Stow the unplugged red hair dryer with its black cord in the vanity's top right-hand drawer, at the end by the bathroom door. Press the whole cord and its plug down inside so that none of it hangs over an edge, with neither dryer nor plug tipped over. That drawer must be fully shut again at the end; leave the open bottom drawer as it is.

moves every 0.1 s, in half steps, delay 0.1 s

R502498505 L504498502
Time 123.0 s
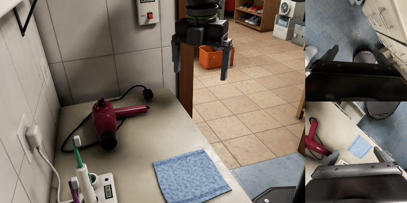C530 R527567390500600500586500449110e521508463 L628603244500600500414500551110e670573298

R503494506 L504494502
R504482505e498494499 L502484501e496482498
R504470505e498488499 L502472501e496466498
R502458505e498470499 L504460502e496458498
R503448508e503446499 L504450502e497454496
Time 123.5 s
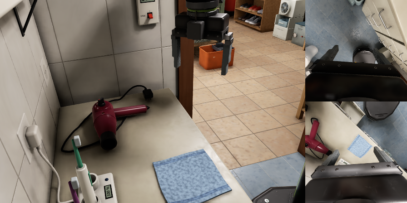C530 R527561390500600500586500449110e521502463 L628597244500600500414500551110e670567298

R503450506e503448499 L504450502e497452496
R503454506e500460500 L504454500e497454496
R502456505e498468499 L502460501e496456498
R502458505e497470501 L502460501e496456498
R502460505e497472501 L504460502e498456499
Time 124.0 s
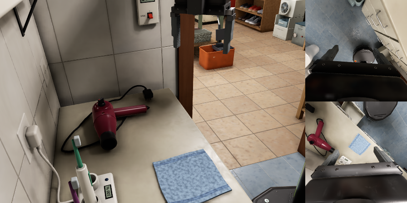C530 R527549390500600500586500449110e521487463 L628584244500600500414500551110e670555298

R503458506e497470501 L504458502e498456499
R503456506e498468499 L504458502e496456498
R503458506e498470499 L504460502e496456498
R503458506e497472501 L503460499e496456498
R503460506e497478501 L502462501e496458498
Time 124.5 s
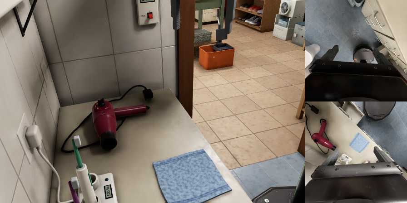C530 R527537390500600500586500449110e521476463 L628573244500600500414500551110e670544298

R503468506e495494502 L504470502e497462501
R503482506e495508502 L504484502e499472502
hold
hold
hold
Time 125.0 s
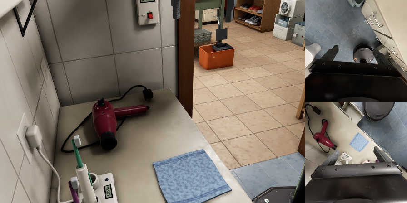C530 R527534390500600500586500449110e521474463 L628569244500600500414500551110e670539298

hold
hold
R502516513501498503460
R502540522503496506460
R502568530504492509460
R502592539504488514500
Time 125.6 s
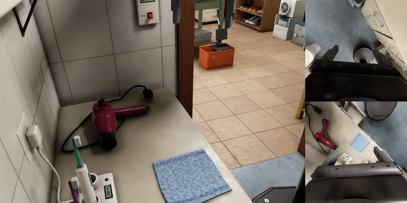C530 R527540393497600502587503451105e521483465 L628569244500600500414500551110e670539298

R502608551506486519460
R501612557505486525460
R501612562502486530461
R505612564501486532500
R511610565499486531500
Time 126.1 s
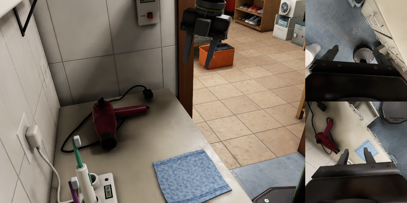C530 R527572407476597504590524464033e540520480 L628569244500600500414500551110e670539298

R516608565498488530500
R519608567498488530500
R521606568497486532500
R519604567499484536500
R519604567503484538500
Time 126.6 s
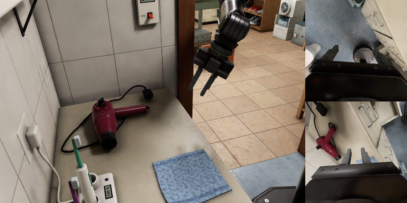C530 R531599423452588498585546473030e581539492 L628569244500600500414500551110e670539298

R521608563504480536500
R523612555507476533500
R518612543509476525500
R510610532509474518500
R498606526511474510500
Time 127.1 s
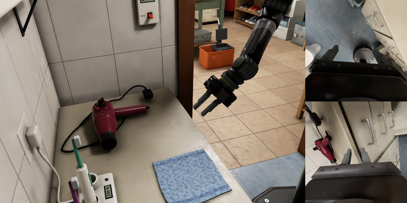C530 R536629439428569492570571492030e614547487 L628569244500600500414500551110e670538298

R485602524512476507500
R480584521512480504500
R484560517509484500500
R490534511507490499500
R497512505
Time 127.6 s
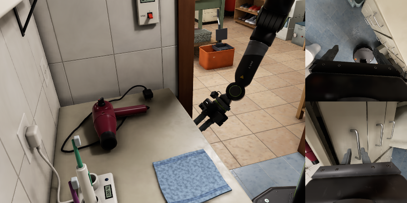C530 R532655445427566483565575514030e604557476 L628569244500600500414500551110e670538298

hold
hold
hold
hold
R497506494500498500500
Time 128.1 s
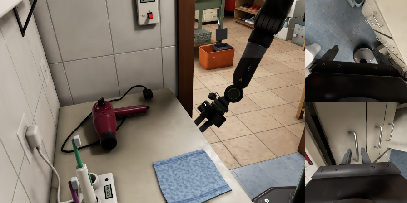C530 R532656445427567483565575515030e604557476 L628569244500600500414500551110e670539298

R490514485
R483520484
R480522487
R479520493
R482516495
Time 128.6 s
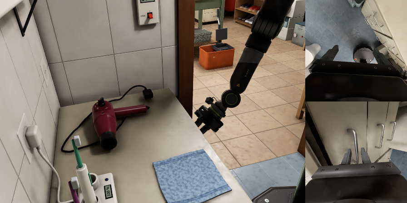C530 R527661442428567482565575516030e598561470 L628569244500600500414500551110e670538298

R492508498
R499502502
hold
R502498501500498500470
hold
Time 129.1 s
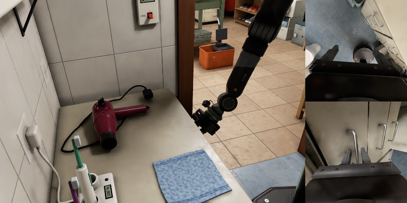C530 R526662441428567482565574516030e597562469 L628569244500600500414500551110e670539298

hold
hold
hold
hold
hold
hold
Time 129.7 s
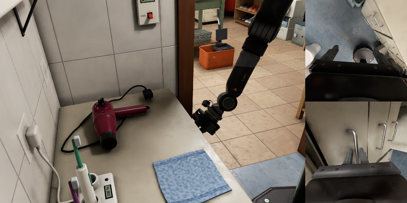C530 R526663441428567482565574517010e597562469 L628569244500600500414500551110e670539298

hold
hold
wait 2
R515498506
R537498511
R567498519
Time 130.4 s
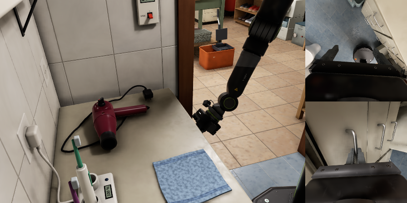C530 R529663442428567481565574517010e600562469 L628569244500600500414500551110e670539298

R584498524
R594498527
R596498528
R597500526
R597500526
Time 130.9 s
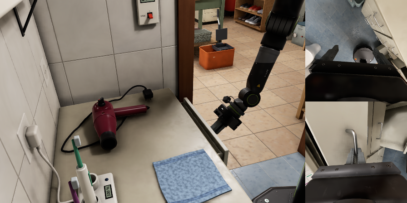C530 R554663449428567481564575517010e616558472 L628569244500600500414500551110e670539298

R597500526
R597500526
R597500526
R597500526
R592500526
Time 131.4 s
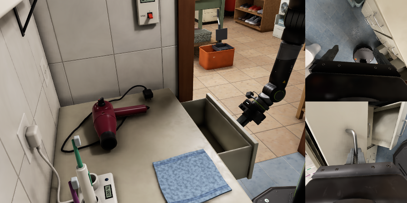C530 R578663455428566481564575517010e628555471 L628569244500600500414500551110e670538298

R585500522
R569500518
R550500513500502500522
R524500506
hold
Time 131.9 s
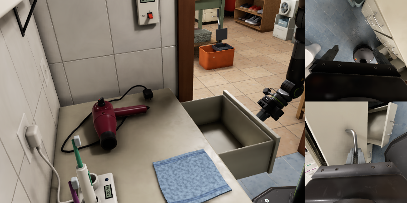C530 R597663460428567481564575517010e636553468 L628569244500600500414500551110e670538298

R501500498
hold
hold
hold
hold
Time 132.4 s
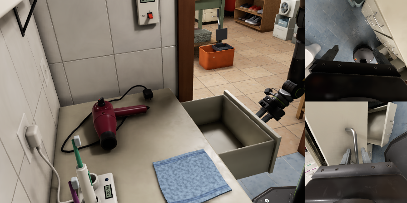C530 R597663459428567481565575516032e636553467 L628569244500600500414500551110e670538298

hold
hold
R498502504
hold
R500500504
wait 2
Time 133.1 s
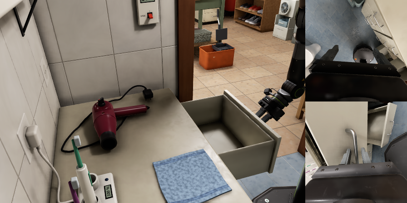C530 R597663460428567481565575516032e636554467 L628569244500600500414500551110e670538298

R515486506
R528470510502502501500
R534454525504502505500
R528438542509504509500
R502418564521508520500
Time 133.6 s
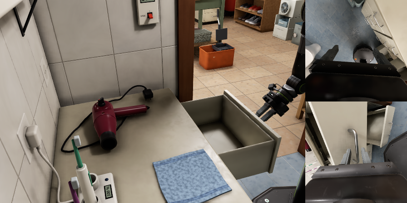C530 R602655464426566484563575518032e646545472 L628569244500600500414500551110e670538298

R470404579534512529500
R435396568543516534500
R410398543548520534540
R394412512545524526540
R385426487538526518540
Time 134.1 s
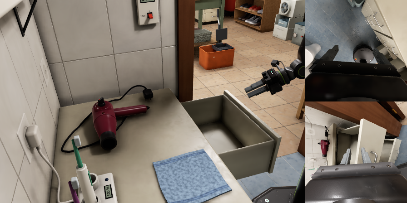C530 R588628479412544517547579539032e652534478 L628569244500600500414500551110e670538298

R378440470528526510540
R380450462516524504540
R382454454506520497540
R384454446500516491540
R387456440493512487500
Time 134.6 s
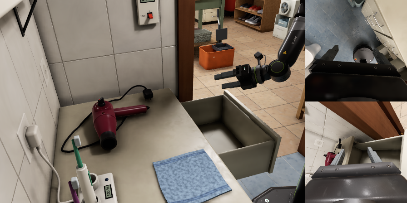C530 R555613469417536543554573542086e636543482 L628569244500600500414500551110e670538298

R391458436489508483500
R397458430490502477500
R399458426492498473500
R398456428495494470500
R395458433502492467500
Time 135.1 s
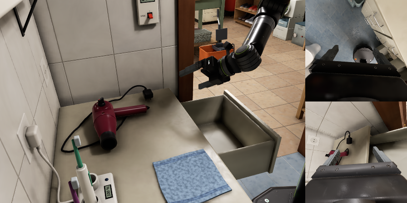C530 R524601451429556542570563534105e594547488 L628569244500600500414500551110e670538298

R389462444507494465500
R385468453511496465500
R384482459509500466500
R384496459500504466500
R385510453486506466500
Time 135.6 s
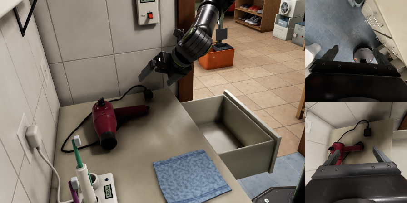C530 R494594438446573543583537541105e554538480 L628569244500600500414500551110e670539298

R388522446475504466500
R403528440468502472500
R421528440464502479500
R445522451468502488500
R466512466476500494500
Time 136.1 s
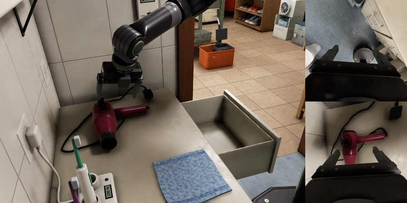C530 R463600422473594523593519530105e532533456 L628569244500600500414500551110e670539298

R486506484486500497500
hold
hold
hold
hold
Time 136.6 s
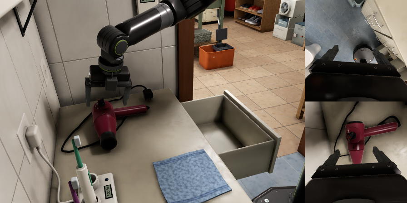C530 R459601419475596514594520528105e531533454 L628569244500600500414500551110e670539298

hold
R505498498
R507496499
R507496499
hold
hold
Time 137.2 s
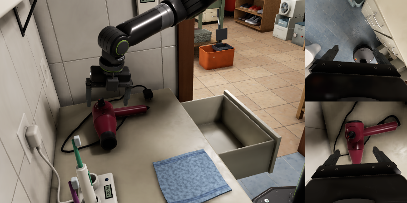C530 R460601418475596515594520528105e531533454 L628569244500600500414500551110e670539298

R495512504
R489530508500502500500
R486542509499504502500
R486548509
R486550509
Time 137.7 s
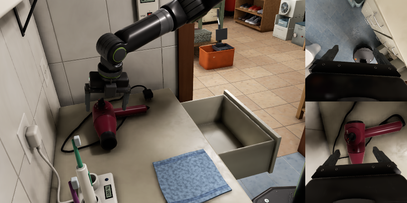C530 R457608419475596515594520527105e531536450 L628569244500600500414500551110e670539298

R488550510
R491542509
R495532506
R498518504
hold
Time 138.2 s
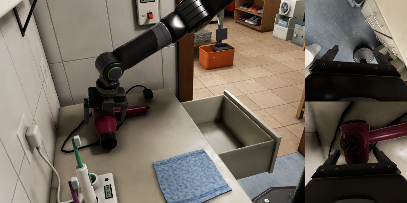C530 R453622421475596515594521526105e531540438 L628569244500600500414500551110e670539298

hold
R504496502500502500460
R504496502500502500460
R504496500500500500460
hold
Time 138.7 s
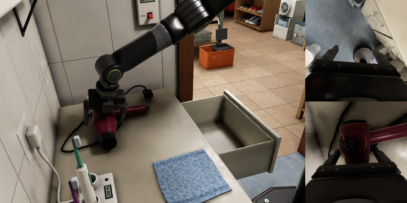C530 R453622422475596515594521526105e531540438 L628569244500600500414500551110e670539298

hold
R504496502500500500460
R504496502500500500460
R504496502499500502490
R504496502499500502490
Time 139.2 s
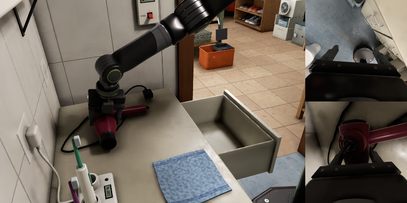C530 R453622422475596515594520526076e531540438 L628569244500600500414500551110e670539298

R504496502500500500490
R503496499
hold
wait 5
R504494500
hold
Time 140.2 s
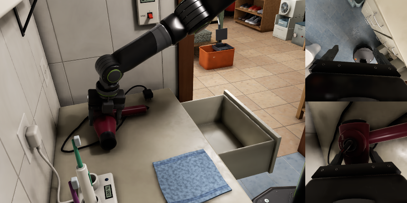C530 R453622422475596515594521526076e531540438 L628569244500600500414500551110e670539298

hold
R511474501
R521456500
R542456506
R565466514
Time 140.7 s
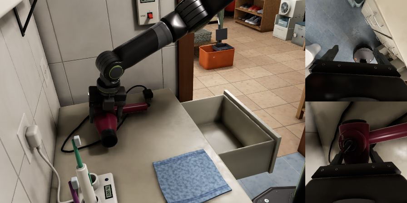C530 R456617421475596515594521526076e533540448 L628569244500600500414500551110e671539298

R586478521
R602490525500502500500
R608496527
R608498527
R608498527501502498500
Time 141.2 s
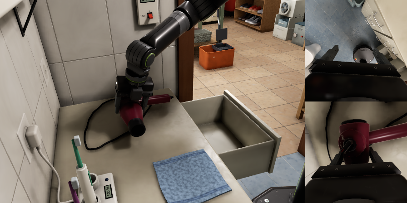C530 R481614426474595515594522525076e545537471 L628569244500600500414500551110e670539298

R608496527
R608496527
R609498528500502500500
R606498531
R599496534500504500500
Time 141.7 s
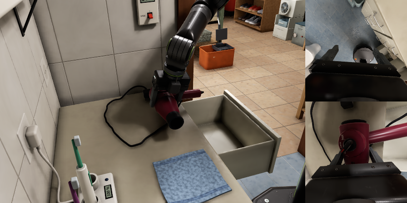C530 R510614433475595515595522524076e560535486 L628569244500600500414500551110e670539298

R590496540499508502500
R580498549499510506500
R571500553498512508500
R566506555498512508500
R553530546501510507500
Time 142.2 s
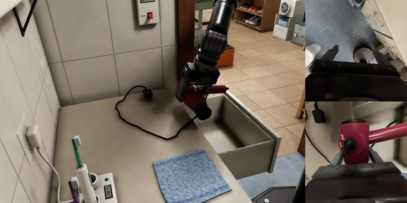C530 R533614446471594516595527515076e580532498 L628569244500600500414500551110e670539298

R536554530501506507500
R518566514501504507500
R505572503
R503576499501500503500
R503574499500500504500
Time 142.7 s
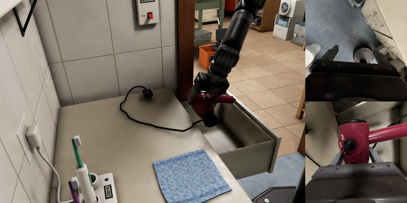C530 R539632451466592517594533511076e596545491 L628569244500600500414500551110e670538298

R503572499500502504500
R501570498500504504500
R502566496502510501500
R502562492501518498500
R500560487501524498500
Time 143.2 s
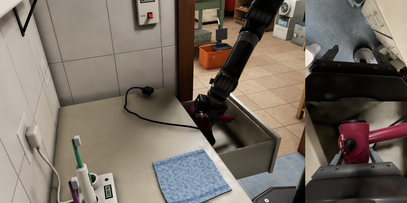C530 R539651450464591518593536507076e598554480 L628569244500600500414500551110e670539298

R503560486500528496500
R504552484500530491500
R507544479499528486500
R507536479499526486500
R507530483498522487500
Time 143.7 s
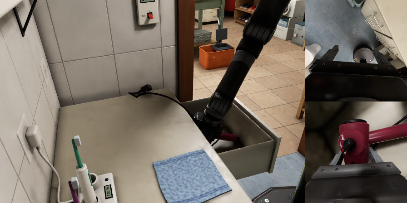C530 R539669445477594526594528480076e589565462 L628569244500600500414500551110e670539298

R506524489497512489500
R505522496497504492515
R503512499
hold
hold
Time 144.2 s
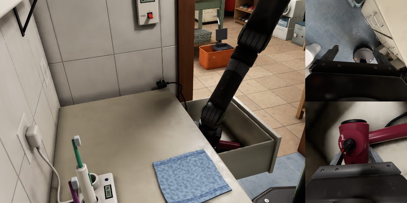C530 R540675443487596526594520472076e585566457 L628569244500600500414500551110e670539298

hold
hold
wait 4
R501500503
hold
hold
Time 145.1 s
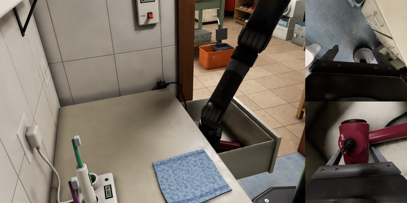C530 R540675443486596526594521472091e585566457 L628569244500600500414500551110e670539298

hold
R505482496502500505500
R509464491504500514500
R516452491504500518500
R520440492506500519470
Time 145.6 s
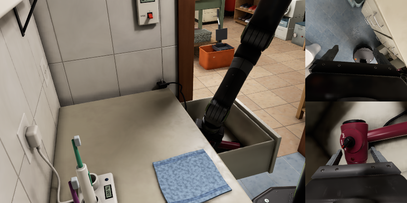C530 R541669441479594528592529473091e591565461 L628569244500600500414500551110e670539298

R524430501504500514500
R527424514503500508500
R531414527
R531404536502498501460
R518408543505486498472
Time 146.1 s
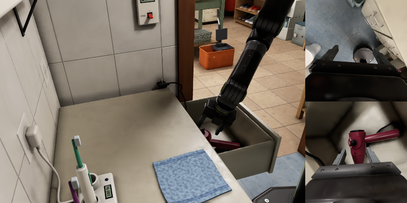C530 R547649445472591530590536474056e601560473 L628569244500600500414500551110e670539298

R501416546511474497500
R482426547516462495500
R469434547521452495500
R464438547521450495500
R469444542518454496500
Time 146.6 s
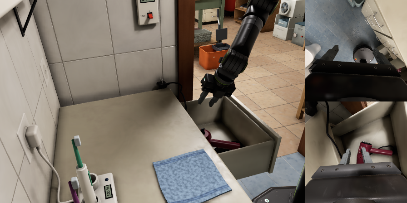C530 R543626458464588532593533515036e599542493 L628569244500600500414500551110e670538298

R476456533515464497500
R483470523510474498500
R492484511504486500500
R500494504
hold
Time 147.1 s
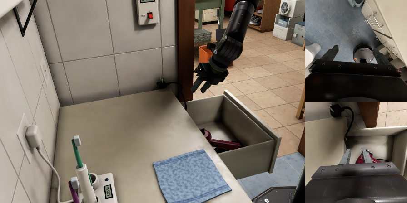C530 R539619463459586531589529536036e594533499 L628569244500600500414500551110e670538298

hold
R498502508494502511495
R493506517486506522500
R490508527478508534500
R487508529470508543500
R485508533469508547500
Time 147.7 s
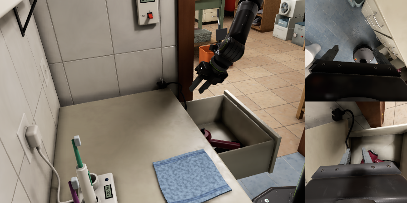C530 R537620467447581525584545529036e600532501 L628569244500600500414500551110e670538298

R487508534469510547500
R488508532467510546500
R488506532467508546500
R488506532469508547500
R488506527470510543500
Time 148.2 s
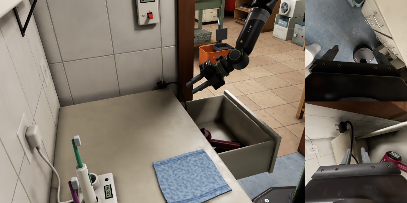C530 R532623477415552509553585501031e613536497 L628569244500600500414500551110e670538298

R484506521476506533500
R480506517483504523500
R471510512492502511500
R464512508
R463512505
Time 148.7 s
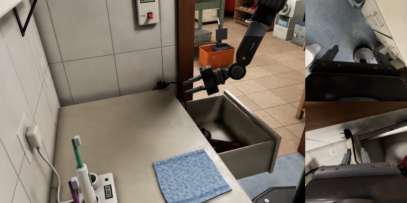C530 R526626482406533506532594485031e608543491 L628569244500600500414500551110e670538298

R469510504500502500470
R483506502
R497500501500500500500
hold
hold
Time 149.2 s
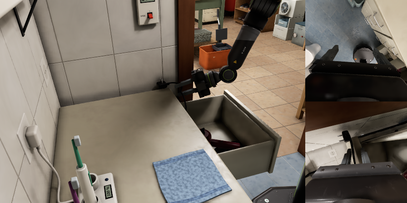C530 R520628482406533507532594485015e604545490 L628569244500600500414500551110e670538298

hold
hold
hold
R509484491
R516470482
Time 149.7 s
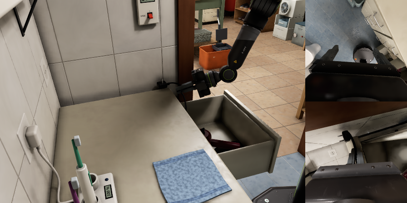C530 R520627482406533507532594485005e604545490 L628569244500600500414500551110e670538298

R523468478498506495500
R522472475494510486500
R521480477489518474500
R521488482486524466500
R524492481485526460500
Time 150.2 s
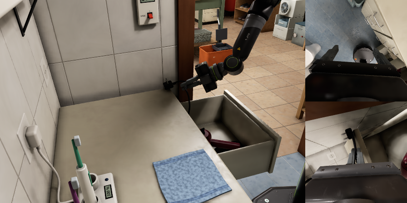C530 R526620475415551516545585473005e608536497 L628569244500600500414500551110e670538298

R526492477484528458500
R529494479484528458500
R531498480484528458500
R530502482484528458500
R529508484485528460500
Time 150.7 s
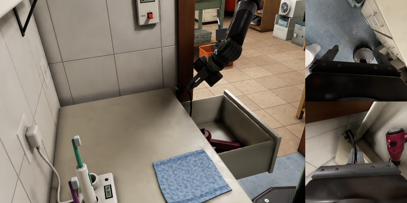C530 R533619469448582524563556447005e595528502 L628569244500600500414500551110e670538298

R528516490484536471500
R525526495482544484500
R523540503482548491500
R521552511483550493500
R522558514485550494500
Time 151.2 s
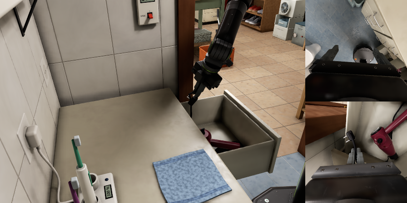C530 R539629469472593525542535416005e589532500 L628569244500600500414500551110e670538298

R521560511485548494500
R521558511483548493500
R519556512485546494500
R516554508488540493500
R514552507490532493500
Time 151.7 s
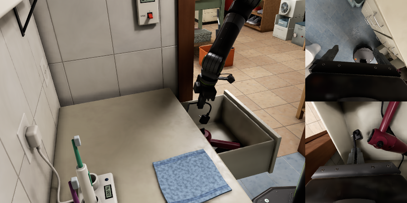C530 R544646471488597520503521402005e589540494 L628569244500600500414500551110e670538298

R509556505492520494500
R504562505497508494500
R503556508501500494500
R500548513505492496500
R499540520509482496500
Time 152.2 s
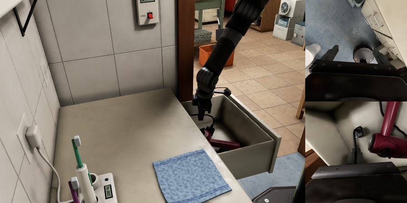C530 R545662473495598519497519402005e587550484 L628569244500600500414500551110e670538298

R496536525514476499500
R495534527514474499500
R495534527515474497500
R494530524514476499500
R494526520512480499500
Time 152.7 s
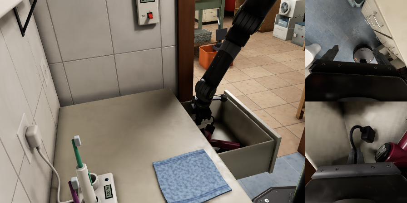C530 R543671480493595530521531407005e584557474 L628569244500600500414500551110e670539298

R498516512507488499500
hold
hold
R503498504
R501498503
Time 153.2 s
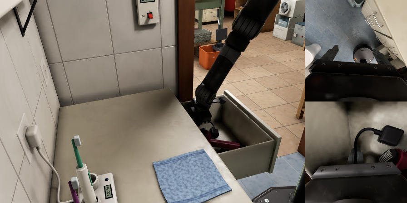C530 R543674482492594533526534410005e583559472 L628569244500600500414500551110e670539298

R494502499503500499500
R487504495504502497500
R480506494504504497500
R482508495505504498500
R482508495
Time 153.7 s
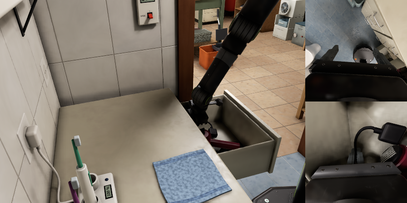C530 R539675481494593536525536410005e578561466 L628569244500600500414500551110e670538298

R487504495503502499520
R492502498
R498500499
R502498501500500500500
hold
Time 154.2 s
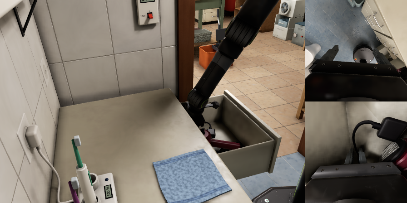C530 R536676481495593537525537411025e575562462 L628569244500600500414500551110e670539298

hold
hold
hold
R506482492
R512462486
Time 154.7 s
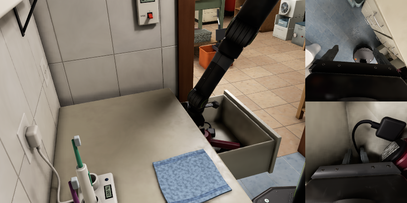C530 R537675480495593537525537411025e577561465 L628569244500600500414500551110e670539298

R519446485
R525436484500496500500
R525440486498476495500
R526450489498456490500
R531448489500444487500
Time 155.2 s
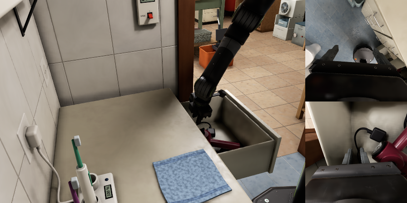C530 R542661476493593536537536414025e585554478 L628569244500600500414500551110e670539298

R534444486499440486500
R535442489499438486500
R537442490499438486500
R538442488499438486500
R540444489499438486507
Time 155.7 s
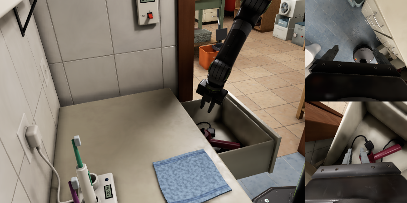C530 R552644471486595528585526454025e597541494 L628569244500600500414500551110e670538298

R547446500503446495500
R556444514511456506500
R567438531524470524500
R574436548536484539500
R577454556542490545500
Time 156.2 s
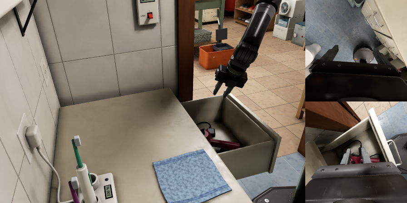C530 R568627477465586537591540492032e625531497 L628569244500600500414500551110e670538298

R577480556545492544500
R571506542533486540500
R563526526518476534500
R561540514506470528500
R563550497490466515500
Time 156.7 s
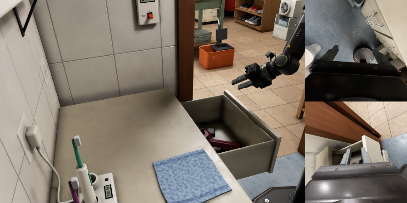C530 R587630486432557546570568520032e651533479 L628569243500600500414500551110e670538298

R567558485477462506500
R570570471466460496500
R573580452458460485500
R557574435459466483500
R527560419463474489500
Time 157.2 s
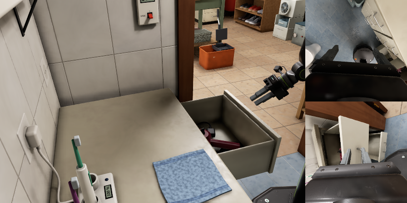C530 R605649475426567500566572521032e650539474 L628569244500600500414500551110e670538298

R505542421471482496500
R495524441482488500500
R496510469491492500500
R498502490496496500500
hold
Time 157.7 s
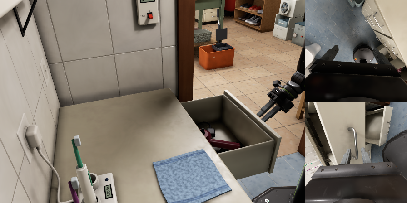C530 R605655462428567482565574517032e645546471 L628569243500600500414500551110e670538298

hold
hold
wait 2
R497502501
hold
hold
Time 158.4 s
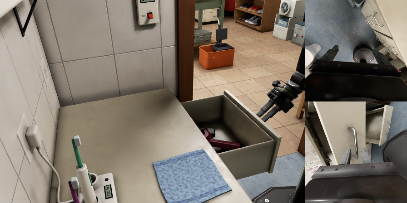C530 R605655461428567482565574517032e645546471 L628569244500600500414500551110e670538298

R491508500
R481518497
R473524495
R471526494
R476524494
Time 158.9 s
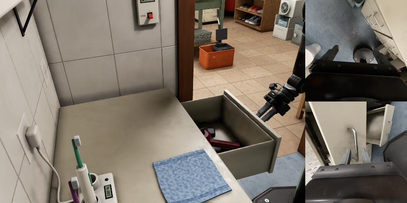C530 R600659460428567481565575517032e639551469 L628569244500600500414500551110e670538298

R480520496
R489512499
hold
hold
R502500501500500500468
hold
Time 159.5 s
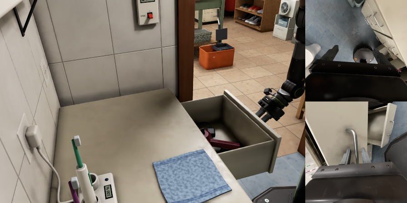C530 R597663459428567482565574517032e636553468 L628569244500600500414500551110e670538298

hold
hold
hold
hold
hold
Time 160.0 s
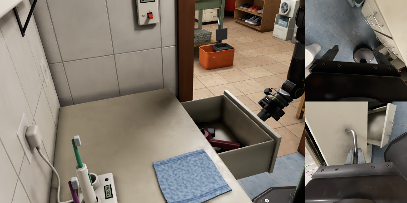C530 R597663459428567482565574517010e636553468 L628569244500600500414500551110e670538298

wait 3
R486498497
R470498493
R454498489
R442498485
R430498483
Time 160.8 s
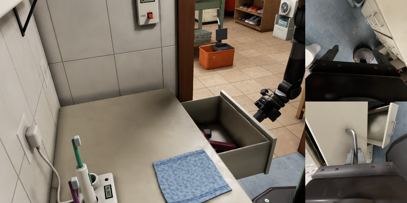C530 R589663458428567482565574517010e633554470 L628569244500600500414500551110e670538298

R424498481
R422498481
R420498480
R420498480
R420498480
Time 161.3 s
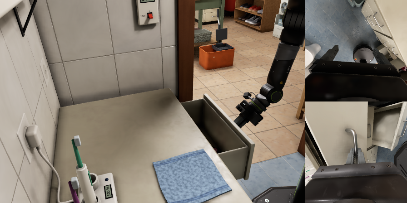C530 R567663452428567482565574517010e623556472 L628569243500600500414500551110e670538298

R422498481
R422498481
R422498481
R423496482
R433496485
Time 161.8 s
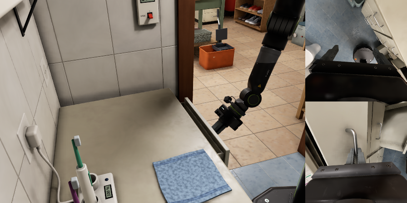C530 R545663446428567482565574517010e609560471 L628569244500600500414500551110e670539298

R445496489497500501500
R461496493
R471496496
R476496499
R478496500
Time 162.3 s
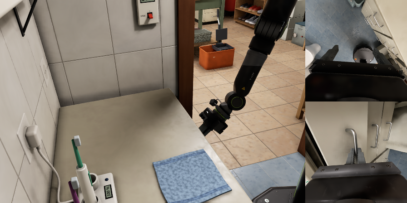C530 R532663443428567482565574517010e601562469 L628569244500600500414500551110e670539298

R476496499
R476496499
R479496498
R482496500497500501522
R490496502
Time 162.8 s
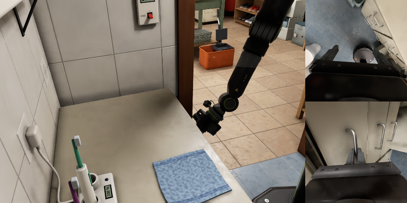C530 R526663441428567482565574517010e597562468 L628569244500600500414500551110e670539298

R492496503
hold
hold
hold
hold
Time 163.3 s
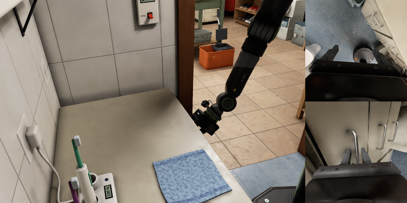C530 R525663441428567481565574517031e596562468 L628569244500600500414500551110e670539298

hold
R511488506
R523476508
R541466512
R553460515
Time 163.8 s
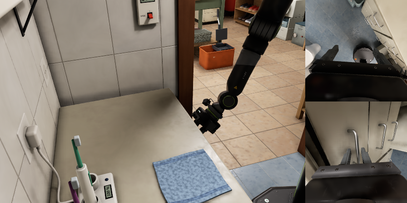C530 R528659442428567481565574516032e601559473 L628569244500600500414500551110e670539298

R563456517
R569456518
R569458518
R563462517
R549472514
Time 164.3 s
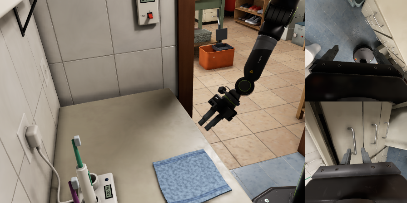C530 R544649446428567482565574516032e616551481 L628569244500600500414500551110e670539298

R534480509500500500500
R518490505
hold
hold
hold
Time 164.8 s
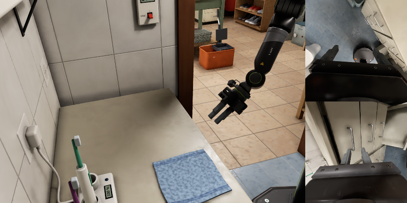C530 R552644448428567482565574516032e623547484 L628569244500600500414500551110e670538298

hold
R502498501
hold
hold
hold
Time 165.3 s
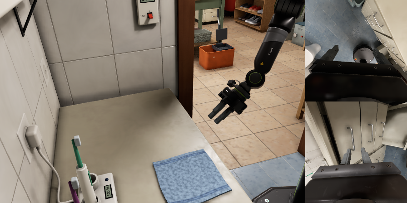C530 R552644448428567482565574516032e623547484 L628569244500600500414500551110e670538298

hold
hold
hold
hold
hold
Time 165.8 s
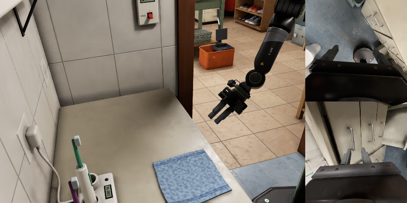C530 R552644448428567482565574516032e623547484 L628569244500600500414500551110e670538298

done
